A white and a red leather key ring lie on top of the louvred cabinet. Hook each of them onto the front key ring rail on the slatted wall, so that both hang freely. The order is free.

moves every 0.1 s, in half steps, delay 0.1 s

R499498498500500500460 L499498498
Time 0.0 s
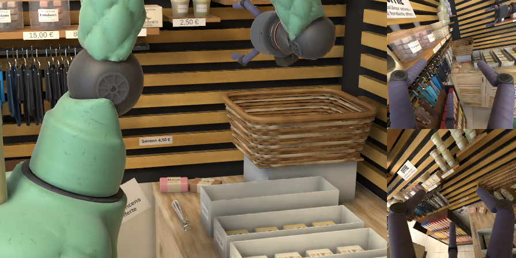C515 R528537579463507593593505537102e503462504 L379546588590507542543477413102e331475506

R496508501500500494460
R488522505500500485460
R480546513497502474500
R471566521496502462460
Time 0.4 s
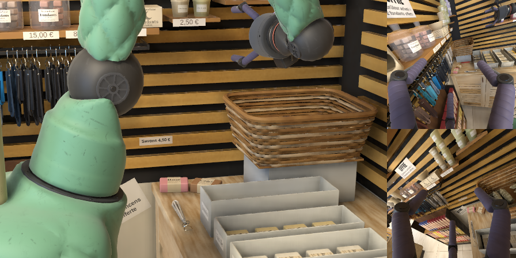C515 R527539580463509593593501537090e503462504 L379546588590507542543477413102e331475506

R465582528495500453460
R462590531494498448477
R460594530494496448500
R460594530492496448500
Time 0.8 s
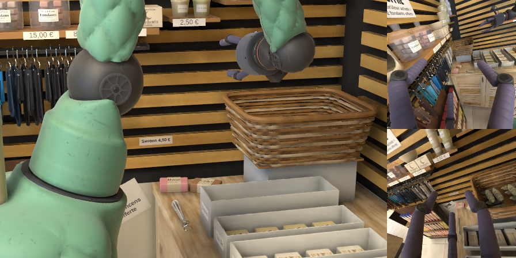C515 R523550584466518592591482537062e504464506 L379546588590507542543477413102e331475506

R458594530491494450500
R458594530489494449500
R458596530489492449500
R458596530489490449500
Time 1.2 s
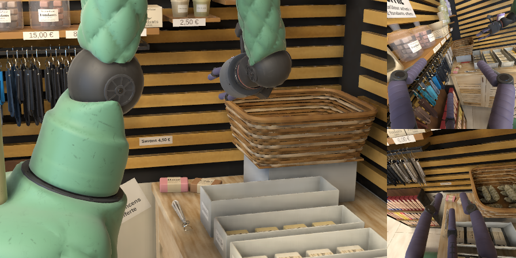C515 R516568590471532590580457541041e507468509 L379546588590507542543477413102e331475506

R458596530489486449500
R458596530489484451500
R460594530489484451500
R458594530487482451500
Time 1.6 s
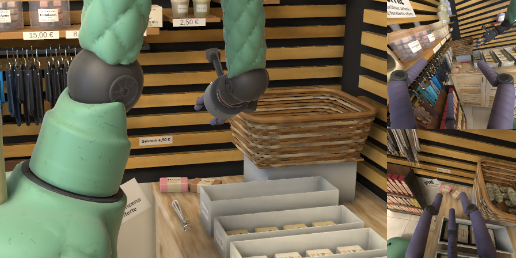C515 R509583595475545586562439549041e510474515 L379546588590507542543477413102e331475506

R460594530486480453500
R461594528486478453500
R461594527486478454500
R463592527485476456500
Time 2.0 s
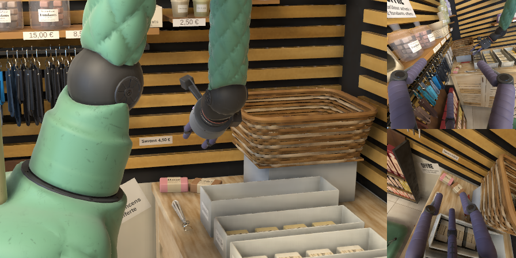C515 R503599601479557580539430560041e511481522 L379546588590507542543477413102e331475506

R463590527485474456500
R464590525485472458500
R466588526485470458500
R466588524484470460500e483560553
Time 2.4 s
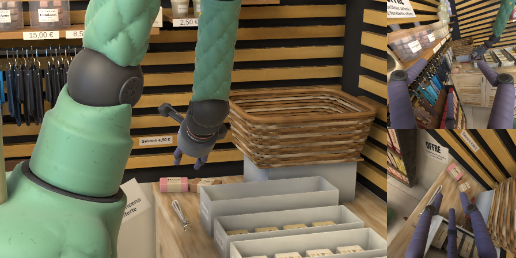C515 R497614606483567572513429569041e510490530 L379546588590507542543477413102e331475506

R471578521485472465500e484554550
R475564514487476471500
R483542508491484481500
hold
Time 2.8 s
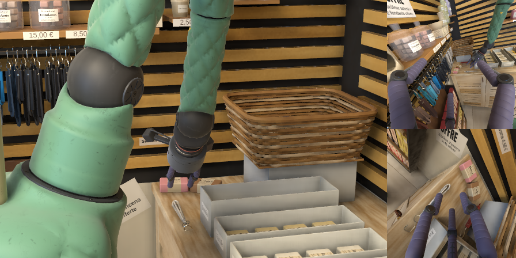C515 R493626609486575565491434574041e508499538 L379546588590507542543477413102e331475506

R496506499499496496500
hold
hold
hold
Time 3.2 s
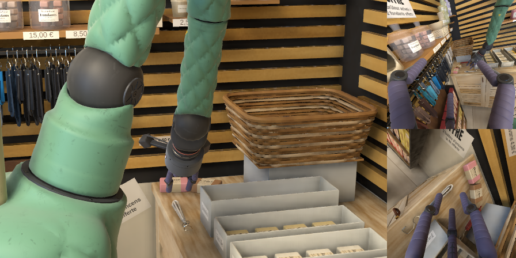C515 R492629609487577563484436575041e507501539 L379546588590507542543477413102e331475506

hold
R501496498
R501494496
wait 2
R501496498
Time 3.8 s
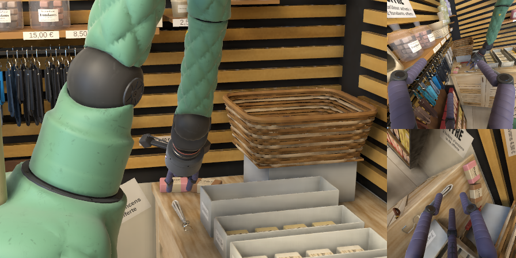C515 R492629609487577563485436575041e507501539 L379546588590507542543477413102e331475506

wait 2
R497508510500500500492
R496522522
R493542540
R490556549 L501496498
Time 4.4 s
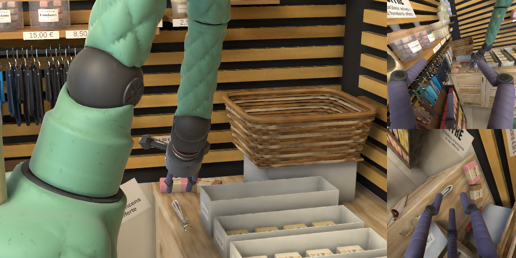C515 R492631611487577563485436575039e507502541 L379546588590507542543477413102e331475506

R490558549
R492552542
R494538529
R495526519
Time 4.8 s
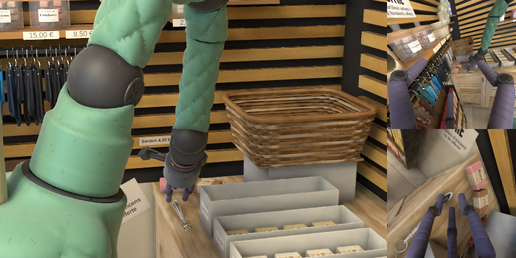C515 R490640619487577563485436575033e506511548 L379546588590507542543477413102e331474506

hold
R499504504
hold
hold
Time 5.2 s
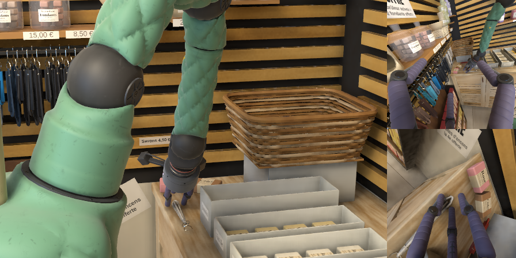C515 R490643621487577563484436575033e506515550 L379546588590507542543477413102e331474506

hold
R501498498500498500486
R501500498500498500467
hold
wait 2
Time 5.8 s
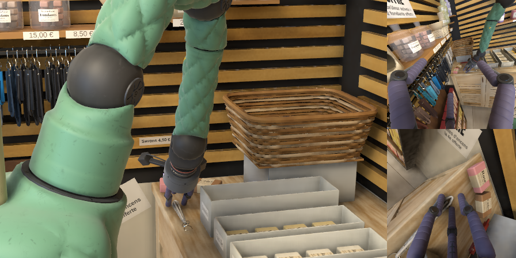C515 R490643621486577563484436575027e506516551 L379546588590507542543477413102e331474506

hold
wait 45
R499494498500502500500
R500484494500506508500
R499468487498510516500
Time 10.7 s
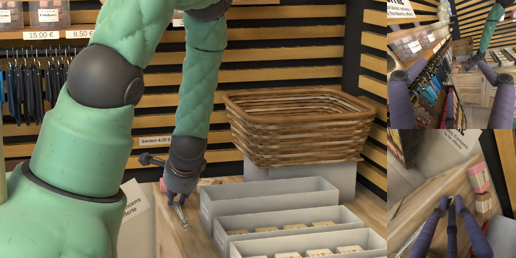C515 R490643621486577563484436575019e506516551 L379546588590507542543477413102e331474506

R501450482497518526500
R498436477492522535500
R497430474491526541500
R495430474490526543500
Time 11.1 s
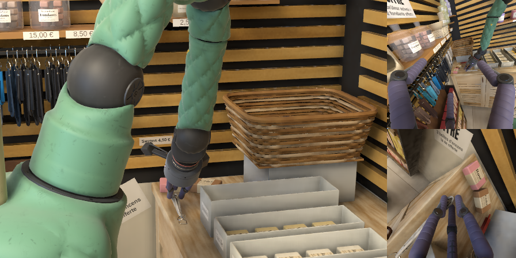C515 R490638619483576563498436577019e508510549 L379546588590507542543477413102e331474506

R493432473488526544500
R489436474486526544500
R486438475484526543500
R484442477484526543500
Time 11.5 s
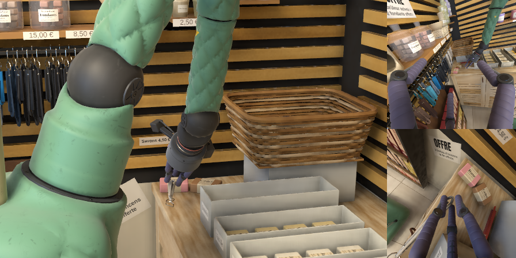C515 R489627615474575561524444579019e511500547 L379546588590507542543477413102e331475506

R483444479482526543500
R481446480482526543500
R480450482478526542500
R478452483478526542500
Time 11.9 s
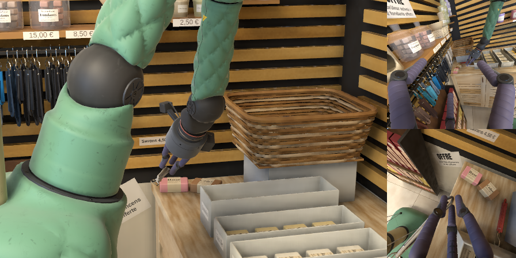C515 R487618612465573558547459579019e513492545 L379546588590507542543477413102e331475506

R477454485476526541500
R477456487474524540500
R476458489472524540500
R476458491473524538500
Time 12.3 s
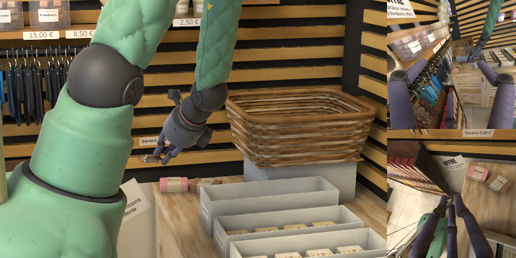C515 R483611610457572555564482574019e514486543 L379546588590507542543477413102e331475506

R473462492471524537500
R474462497469524537500
R473464499467524536500
R473466501467524534500
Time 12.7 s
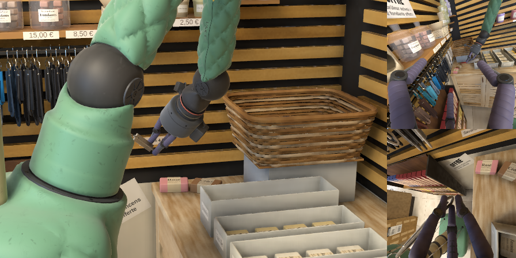C515 R479605609449570550575507566019e514482543 L379546588590507542543477413102e331474506

R474466505466522534500
R473468507466522532500
R474468511464522531500
R473470513462522531500
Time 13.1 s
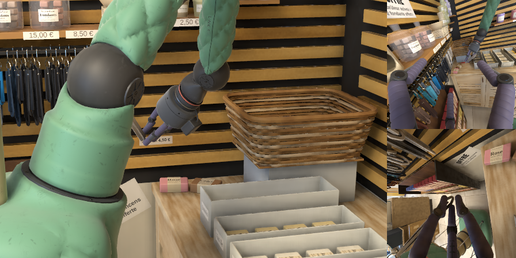C515 R475600610442569543579533552019e513480543 L379546588590507542543477413102e331474506

R475470516461522528500
R476472520459522528500
R476472525459522526500
R478474527459522526500
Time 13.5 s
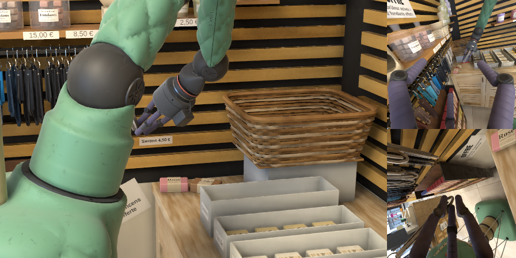C515 R471596612436568536577555533019e512480545 L379546588590507542543477413102e331474506

R479474531458520524500
R478474533456520523500
R479474538454520522500
R480474540457520521500
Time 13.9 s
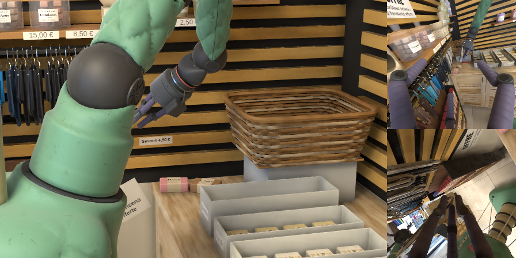C515 R467592617430566528571570510019e510481548 L379546588590507542543477413102e331474506

R485478537462518516500
R489482530470514512500
R493488519
R496492507491504504500
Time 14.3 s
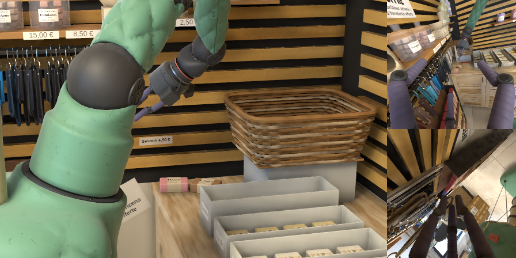C515 R465589624426564521563576487019e509484553 L379546588590507542543477413102e331474506

hold
hold
R501496498
hold
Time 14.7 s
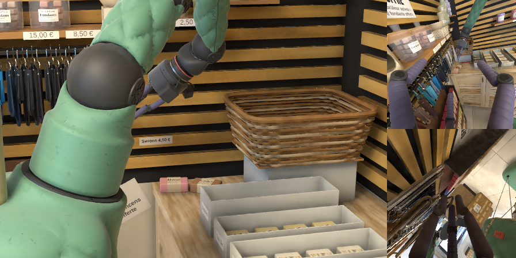C515 R464588625426564520562577483019e509484554 L379546588590507542543477413102e331474506

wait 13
R499498504500498500500
R497498510502494499500
R497498520502490499500
R495498526504488499500
R494496527502488499500
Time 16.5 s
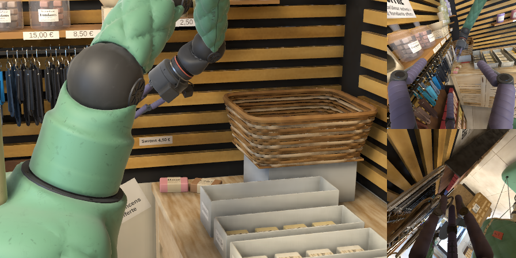C515 R464589627426564518563577485019e508485555 L379546588590507542543477413102e331474506

R492496527502490501500
R494496523500492500500
R495496519502494501500
R497498512
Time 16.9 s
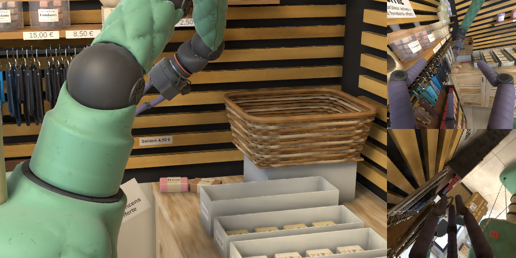C515 R464589631425564515563577489019e507489559 L379546588590507542543477413102e331474506

R499500504
R498506499
R499512498500500500500
R499516498
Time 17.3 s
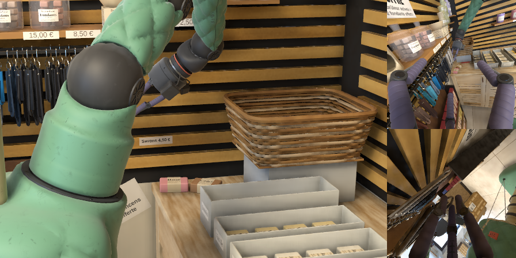C515 R463589633424564513564577491019e507490560 L379546588590507542543477413102e331474506

R501514496
R501508496
hold
R499500496
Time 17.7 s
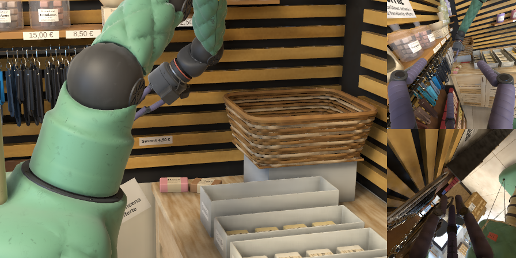C515 R463592633424564513563577491019e507491561 L379546588590507542543477413102e331474506

hold
hold
hold
hold
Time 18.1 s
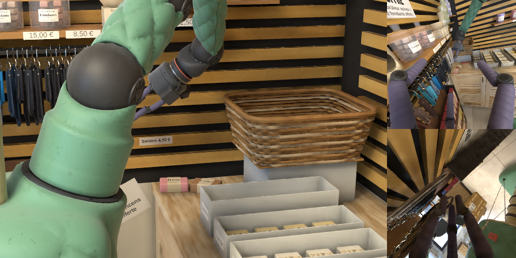C515 R463592633424564513563577491019e507492561 L379546588590507542543477413102e331474506

hold
hold
hold
hold
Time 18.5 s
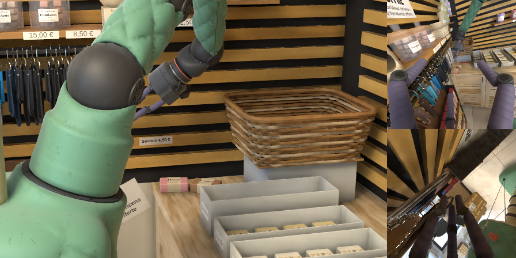C515 R463592633424564513563577491019e507492561 L379546588590507542543477413102e331474506

hold
hold
hold
hold
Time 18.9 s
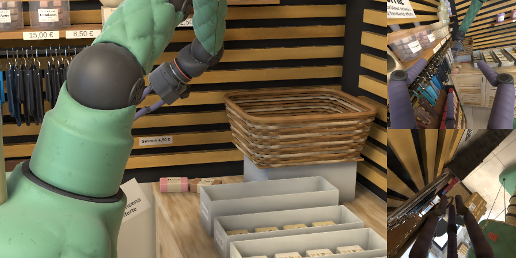C515 R463592633424564513563577491019e507492561 L379546588590507542543477413102e331474506

hold
hold
hold
R499500498500500500514
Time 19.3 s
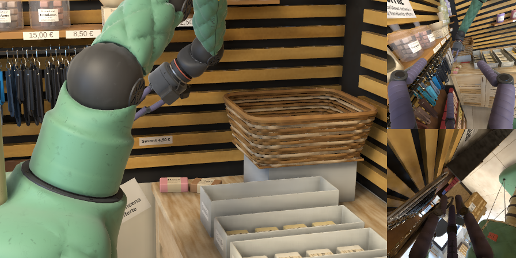C515 R463592633424564513563577491019e507492561 L379546588590507542543477413102e331474506

hold
hold
hold
hold
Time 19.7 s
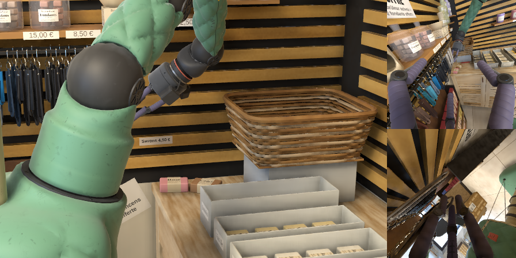C515 R463592633424564514563577491019e507492562 L379546588590507542543477413102e331474506

hold
R504496495
R514498496
R527500493
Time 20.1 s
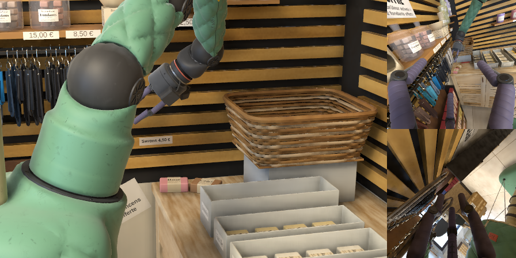C515 R463592633424564513563577491033e507492562 L379546588590507542543477413102e331474506

R540500490
R546502476
R551504452
R546508432
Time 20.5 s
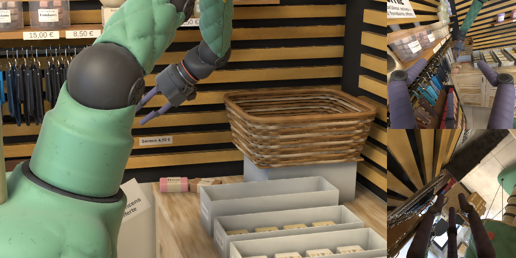C515 R468593632424564513563577491033e510492561 L379546588590507542543477413102e331474506

R538508423
R527506435
R514502458 L499498498
hold
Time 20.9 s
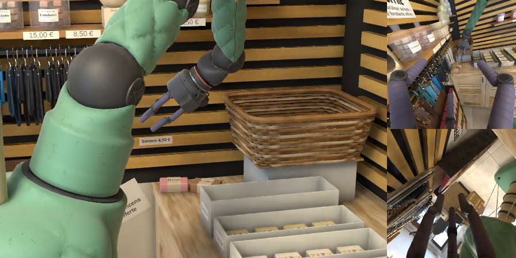C515 R475594621424564514563577491033e514490555 L379546588590507542543477412102e331474506

hold
hold
hold
hold
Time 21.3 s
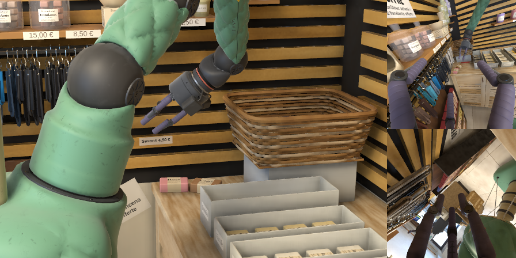C515 R476595619424564513563577491033e514489554 L379546588590507542543477413102e331475506

hold
hold
hold
R499500496509500496467
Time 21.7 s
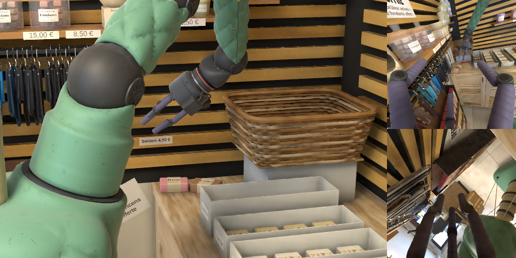C515 R476595619424564513563577491033e514489554 L379546588590507542543477413102e331474506

R500504492518500495500
R501510488530500490500
R504514485538500484500
R506516485541500478500
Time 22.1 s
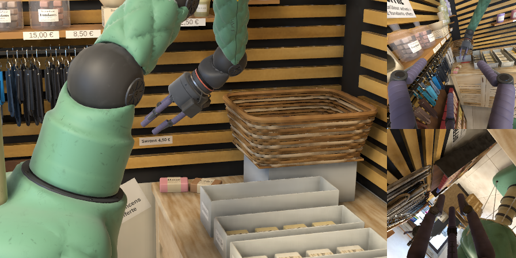C515 R476595619425564517565576495030e515488553 L379546588590507542543477413102e331474506

R508518486541500472500
R510518486538498467500
R511520489533498464500
R513518489530496459500
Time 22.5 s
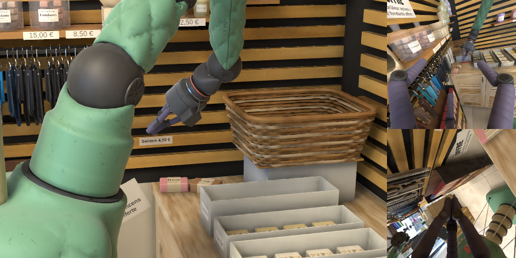C515 R477599617434568533574566513002e514484548 L379546588590507542543477413102e331475506

R515520492526494458500
R515520490521492454500
R517520492517492453500
R519520493514490452500e482484499
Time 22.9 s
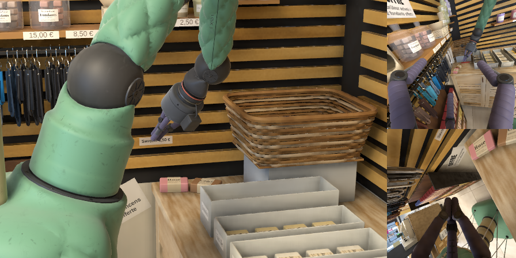C515 R479602616448574542585547523002e512481545 L379546588590507542543477413102e331475506

R523520494510490451500e479494502
R524522494506488450500
R528522495501486451500
R530524496499482452500
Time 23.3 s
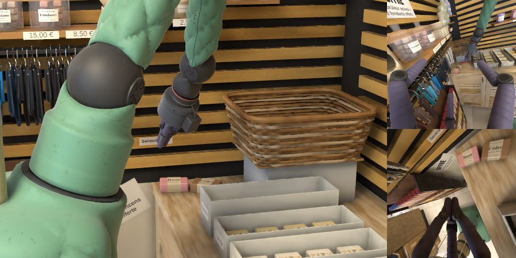C515 R483606615468583546593519531002e509479545 L379546588590507542543477413102e331474506

R532524498497480453500
R535526502497478453500
R541528503497478453500
R544528506498476454500
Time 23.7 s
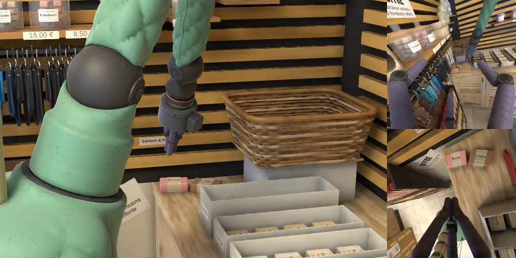C515 R488611615486589542591495540002e505482544 L379546588590507542543477413102e331474506

R548528507500476456500
R549526510504476455500
R549526510506476456500
R549524510509478455500
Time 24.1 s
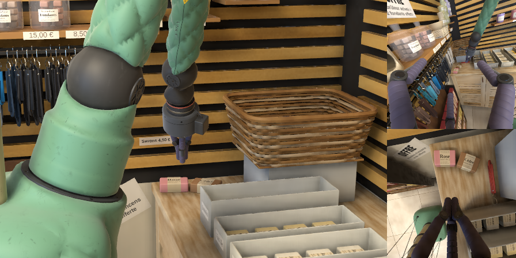C515 R495616617503591541581474552002e501488543 L379546588590507542543477413102e331474506

R549524510509480455500
R549522510509482453500
R549520510505484452500
R547520509503486451500
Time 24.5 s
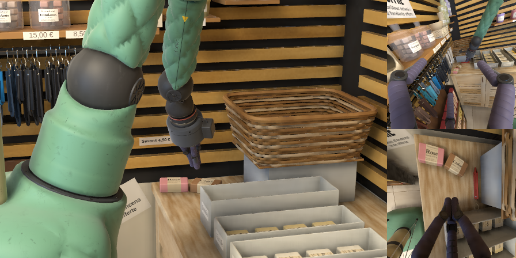C515 R503620618520586546565453560002e498496541 L379546588590507542543477413102e331474506

R545518509500488450500
R544520506495490451500
R544518506491492450500
R545518504487494451500
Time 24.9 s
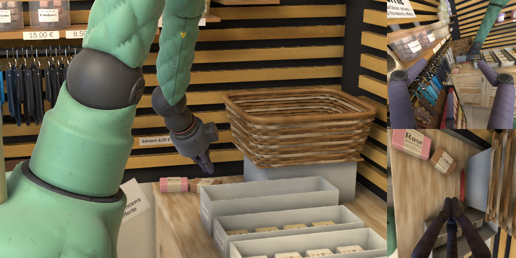C515 R511624620539578548546438564002e496503544 L379546588590507542543477413102e331474506

R545518504482494453500
R545518502478496454500
R545518502475498458500
R546518500470498460500
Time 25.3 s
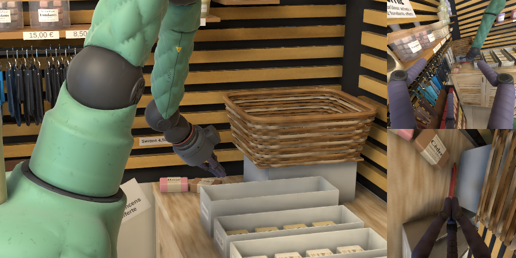C515 R517627621555571545529434570002e495510551 L379546588590507542543477413102e331474506

R544518500465500463500
R544518498461500468500
R542518497460502474500
R538516496462502481500
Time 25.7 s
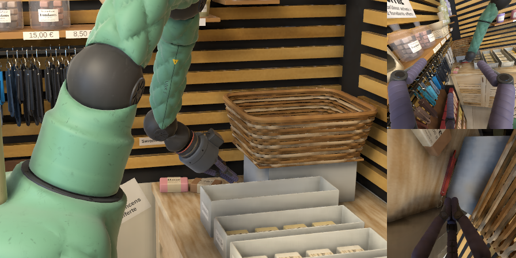C515 R525631622570563532513444582002e495517559 L379546588590507542543477413102e331474506

R530512496468502487500
R518508497
R509502496491500495500
hold
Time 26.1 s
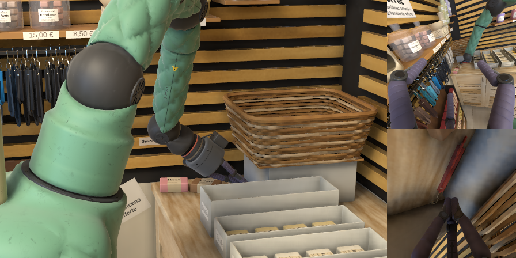C515 R531634622576562520509460591002e495522564 L379546588590507542543477413102e331474506

hold
hold
R520508502499498502500
R540520505
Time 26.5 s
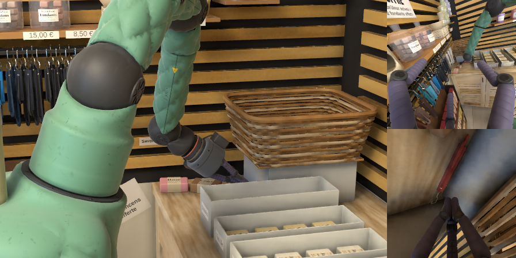C515 R531634621577561519509461591002e495522564 L379546588590507542543477413102e331474506

R552530508
R549532510
R536528506502498501500
R520524503
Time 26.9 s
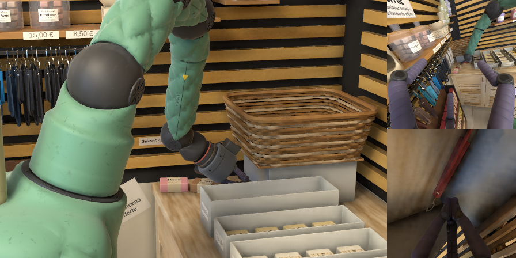C515 R538638623576562519509461592002e498526565 L379546588590507542543477413102e331474506

R508516500
R501510498
R491506495
R479500494
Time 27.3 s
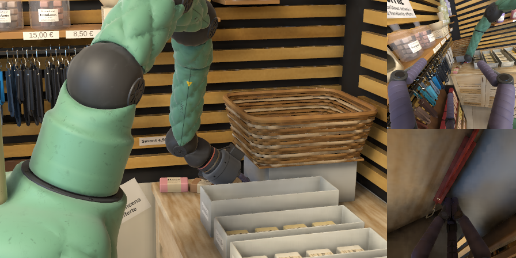C515 R540642623576562520508461592002e500529565 L379546588590507542543477413102e331474506

R457498490499500502500
R437498487499502504500
R424498483498502506500
R416498482498504506500
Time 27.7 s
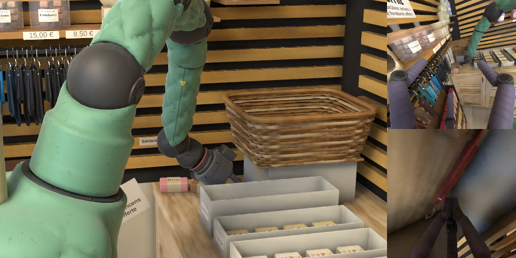C515 R535642623576562520508461592002e498529566 L379546588590507542543477413102e331474506

R415500484498504506500
R417500485498504506500
R422498489
R430498489499502504500
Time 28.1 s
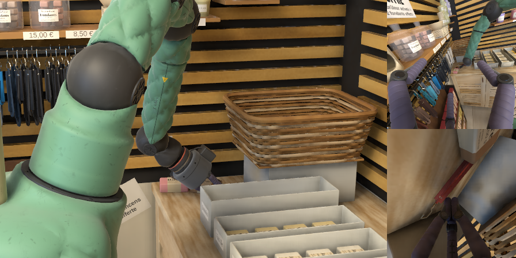C515 R521642620574565518512462592002e491527567 L379546588590507542543477413102e331474506

R438498491499502504500
R450496494499502504500
R468488502499502504500
R482482512
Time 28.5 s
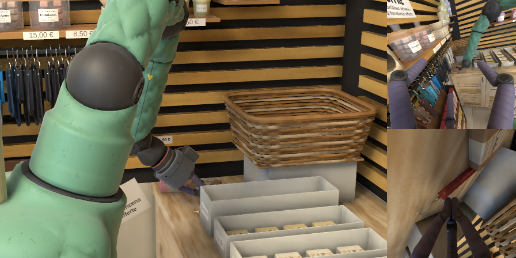C515 R512642619573566517513462592002e486526568 L379546588590507542543477413102e331474506

R492484523
R496490530
R497502524
R498508514
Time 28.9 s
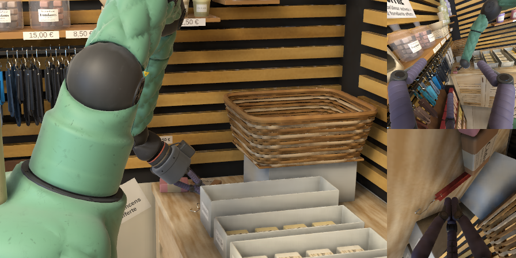C515 R509640623572567516514463592002e484525569 L379546588590507542543477413102e331474506

R495510496
R490504483
R481502465
R472502451
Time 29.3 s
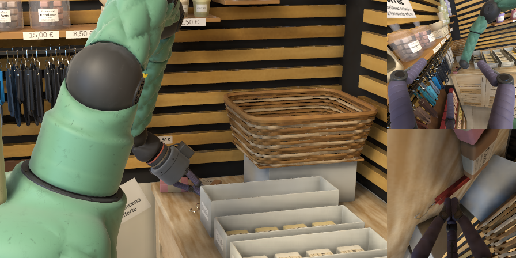C515 R508641623573567517514462592002e484527570 L379546588590507542543477413102e331474506

R467502441
R464502436
R467504439
R471500448
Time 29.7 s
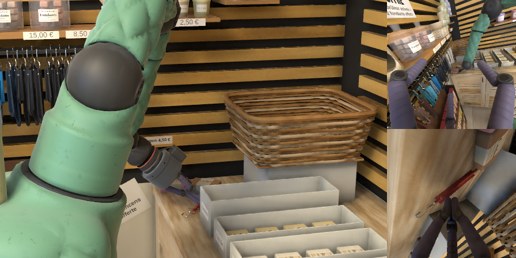C515 R504641616572567517514462592002e482524568 L379546588590507542543477413102e331474506

R481488464
R491474479499500502539
R502466499509500511500
R511468511519502520500e524460465
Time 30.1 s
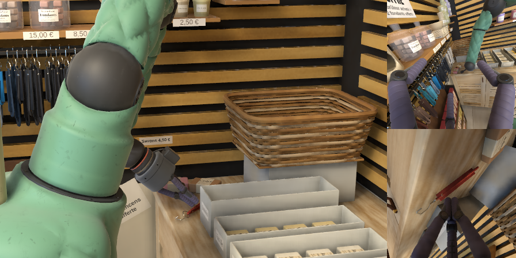C515 R500640610572567517514462592002e481522566 L379546588590507542543477413102e331474506

R517474521529502529500
R520478526533502532500
R520478526534502534500
R519478528534502534500
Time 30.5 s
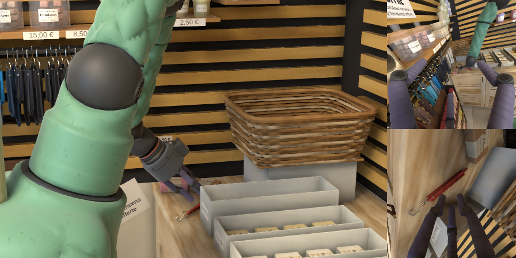C515 R502636613562574527521452585037e485515560 L379546588590507542543477412102e331474506

R518478526536502535500
R519476528536500535500
R518478526536500535500
R518476524532500534500
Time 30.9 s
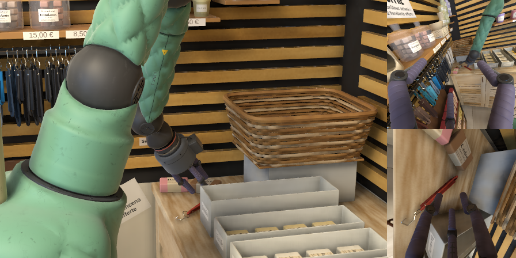C515 R505633618548578541532441574041e491510552 L379546588590507542543477412102e331474506

R515480519527500528500
R511484513521500521500
hold
R501494502
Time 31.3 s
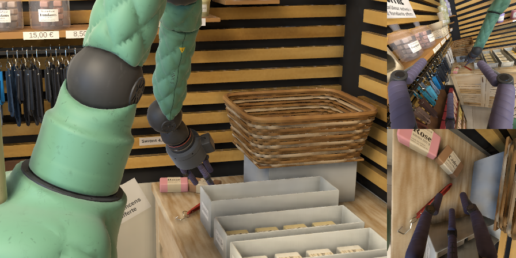C515 R508630621536577553541436565041e495508545 L379546588590507542543477412102e331474506

hold
hold
hold
R505508505500500500491
R510520515
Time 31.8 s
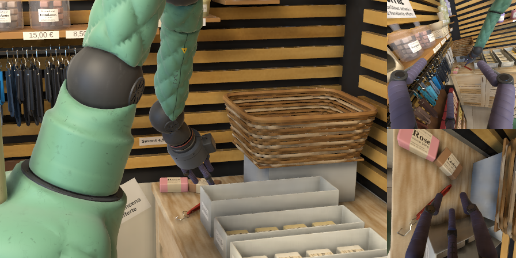C515 R508630622535577554542436564041e495508544 L379546588590507542543477413102e331474506

R517540530
R522552539499498502500
R522556539
R522548533
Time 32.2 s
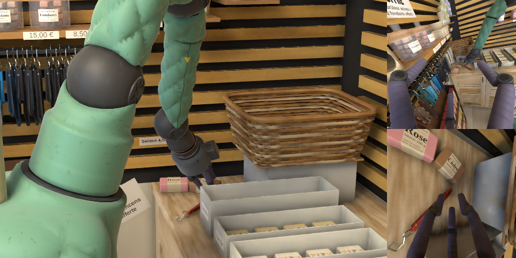C515 R510637626535577553542436565032e496514548 L379546588590507542543477413102e331474506

R515536521
R509522513
R505510505
hold
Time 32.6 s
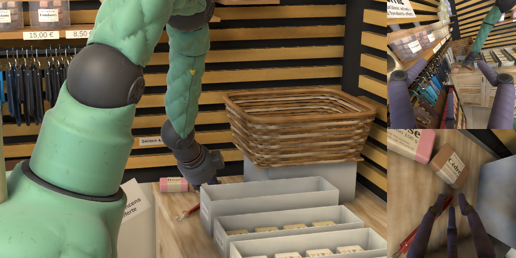C515 R513643630534577554542437565032e498521552 L379546588590507542543477413102e331474506

hold
hold
R501498498502500501486
R501500498502500501468
hold
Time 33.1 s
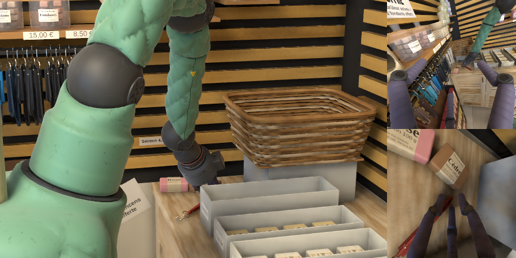C515 R513643631534577554542436565032e498522552 L379546588590507542543477413102e331474506

hold
hold
hold
hold
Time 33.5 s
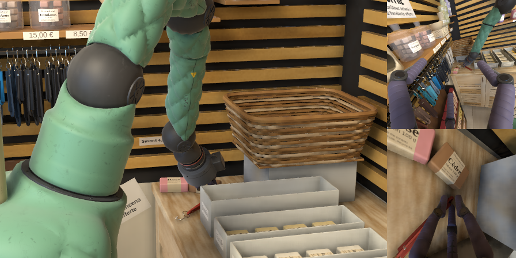C515 R513644631534577554542436564019e498522552 L379546588590507542543477413102e331474506

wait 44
R499494498
R495482495502502507500
R491468489504504516500
R486448482505508528500
R482434476504512538500
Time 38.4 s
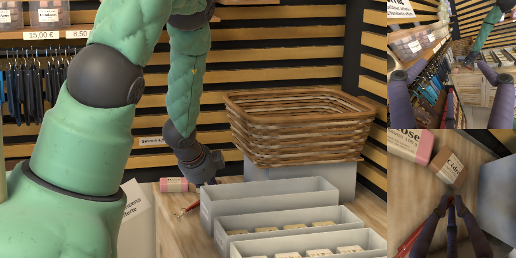C515 R512641630531578555545437563019e498520551 L379546588590507542543477413102e331474506

R477426471502516546500
R471424469501518548500
R468424466499518548500
R466424466499518548500
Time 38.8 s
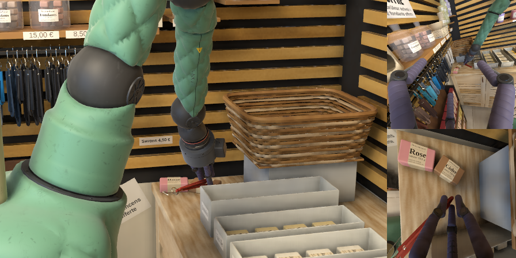C515 R509630626517582554564449558019e499510543 L379546588590507542543477412102e331474506

R464426465497520547500
R462430466499522549500
R459434468499522548500
R459438470499522548500
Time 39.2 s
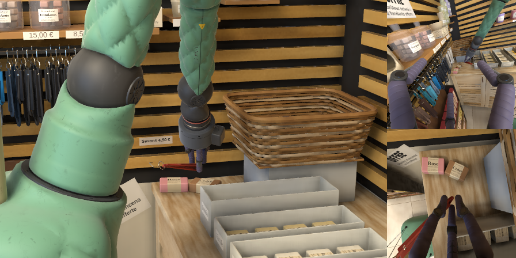C515 R504620621503585553579466551019e500499537 L379546588590507542543477412102e331474506

R458440472499520548500
R458444474499520548500
R458448478499520549500
R459452482499518549500
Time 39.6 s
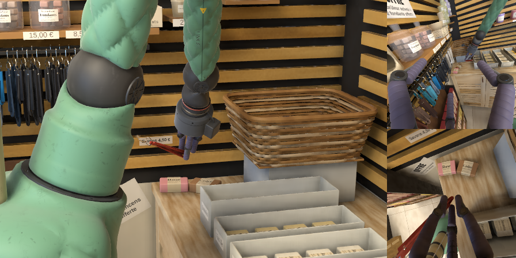C515 R496610616486584553591491539019e501491531 L379546588590507542543477412102e331474506

R461456485497516549500
R461458489495516548500
R462462494490514549500
R462464495486512548500
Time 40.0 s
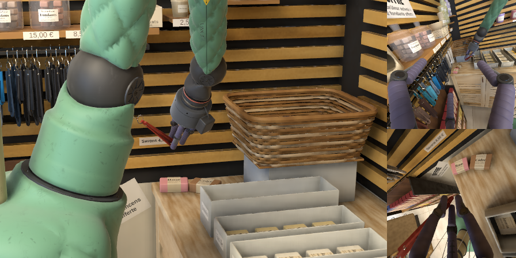C515 R490604614469579554594516530019e502487528 L379546588590507542543477413102e331474506

R465466500485512548500
R466468503481510547500
R469468508477510545500
R470470510474508542500
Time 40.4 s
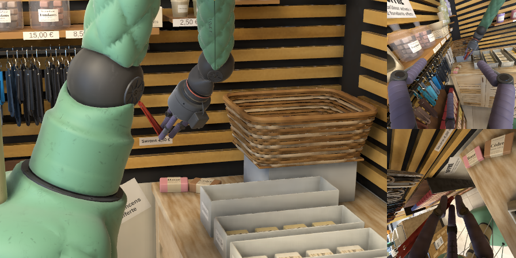C515 R484599615453573549588543521019e505485531 L379546588590507542543477413102e331474506

R470470517470508541500
R472472519468506539500
R473472523465506536500
R475474528464504533500
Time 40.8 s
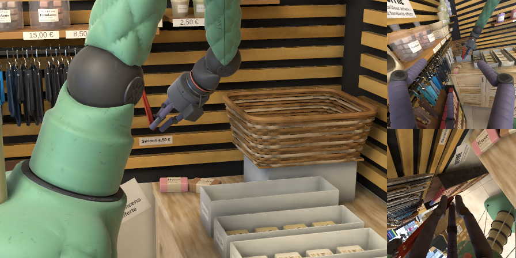C515 R480594617439568540576564509019e508485537 L379546588590507542543477413102e331474506

R478474533460504530500
R481476538459504526500
R484478535463504521500
R487482530469502514500
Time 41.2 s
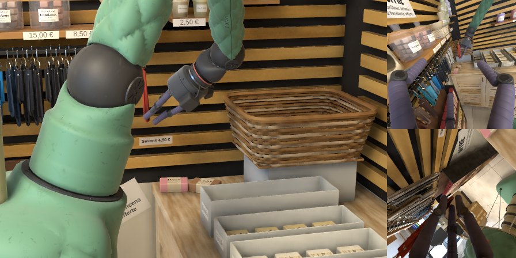C515 R476591623428564527565576492019e510488545 L379546588590507542543477413102e331474506

R491486516481502509500
hold
hold
hold
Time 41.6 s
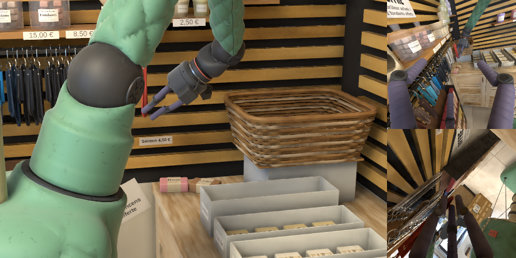C515 R475589626425563521561577483019e510491550 L379546588590507542543477413102e331474506

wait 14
R500496500
R498496506501496498500
R497494512501492498500
R494492521501486496500
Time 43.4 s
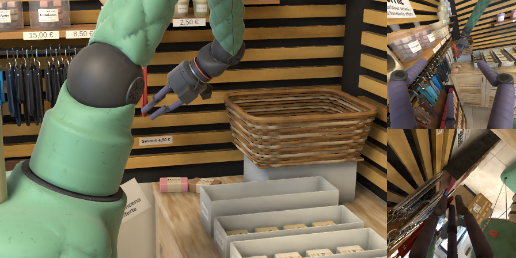C515 R475589627425563521561577483019e510491550 L379546588590507542543477413102e331474506

R494492527501484496500
R493492531501484498500
R493494531501486498500
R492496527500488500500
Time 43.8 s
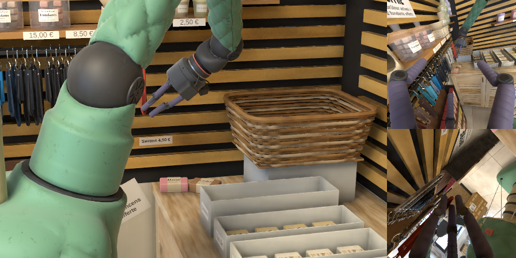C515 R474589631425565515564576488019e509494554 L379546588590507542543477413102e331474506

R494496521
R496498513500496500500
R496500505
R500506500
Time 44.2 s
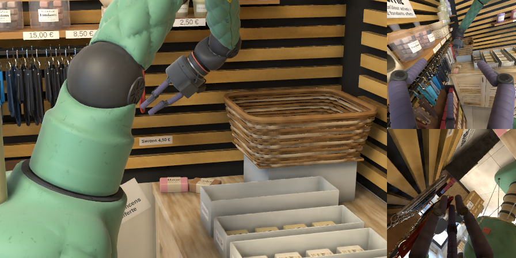C515 R474589635425565510564576491019e508497559 L379546588590507542543477413102e331474506

R499512498
R499514496
R499514496
hold
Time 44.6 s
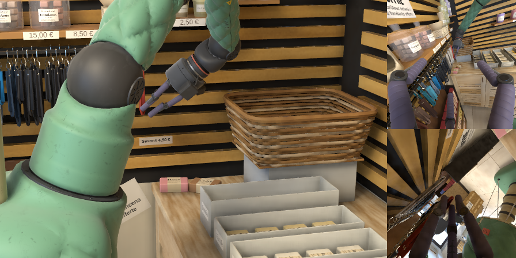C515 R473590635425565510564576492019e508498559 L379546588590507542543477413102e331474506

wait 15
R499498498500500500514
hold
hold
hold
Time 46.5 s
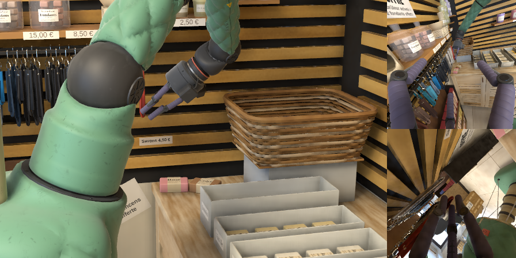C515 R473592635425565510564576491019e508499560 L379546588590507542543477413102e331474506

hold
hold
R501496498
R507496498
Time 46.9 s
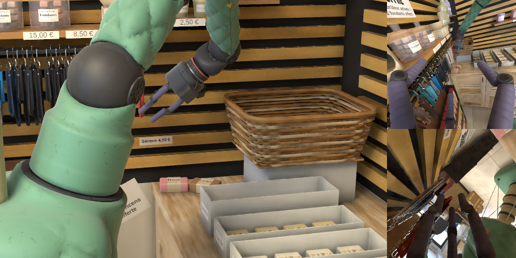C515 R473592635425565510564576491033e508499560 L379546588590507542543477413102e331474506

R516498496
R531500492
R543502487
R549502466
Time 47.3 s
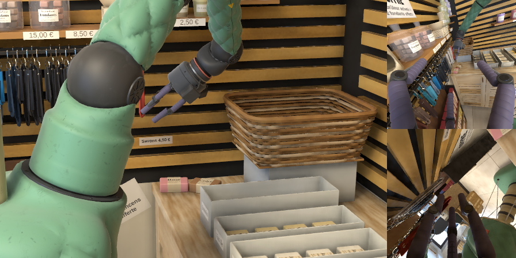C515 R475592635425565510564576491033e509499560 L379546588590507542543477413102e331474506

R550502439
R547500407
R543498383
R536498379
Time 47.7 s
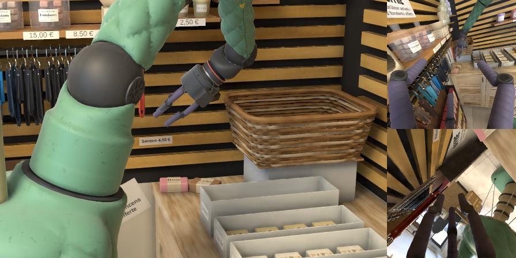C515 R484593628425565511564576491033e513497555 L379546588590507542543477413102e331474506

R529498390
R518498420
hold
R502498480
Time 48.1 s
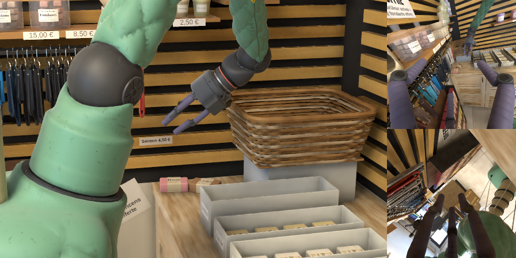C515 R489593610425565511564576491033e516491545 L379546588590507542543477412102e331474506

hold
hold
hold
hold
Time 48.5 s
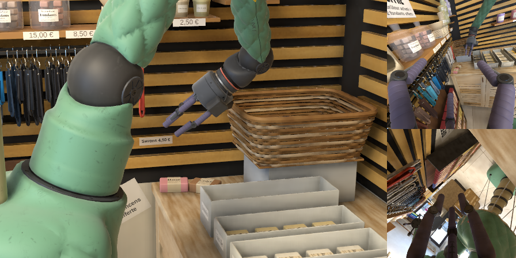C515 R489593608425565511564576491033e516490544 L379546588590507542543477413102e331474506

hold
R499496498
hold
hold
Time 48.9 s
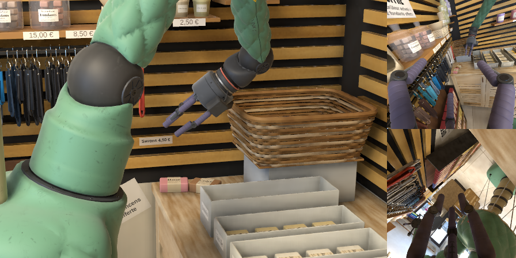C515 R489593608425565510564576491033e516490544 L379546588590507542543477413102e331474506

hold
hold
hold
hold
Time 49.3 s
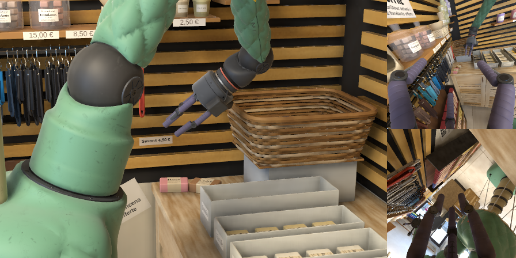C515 R489593608425565510564576491033e516490544 L379546588590507542543477413102e331474506

done
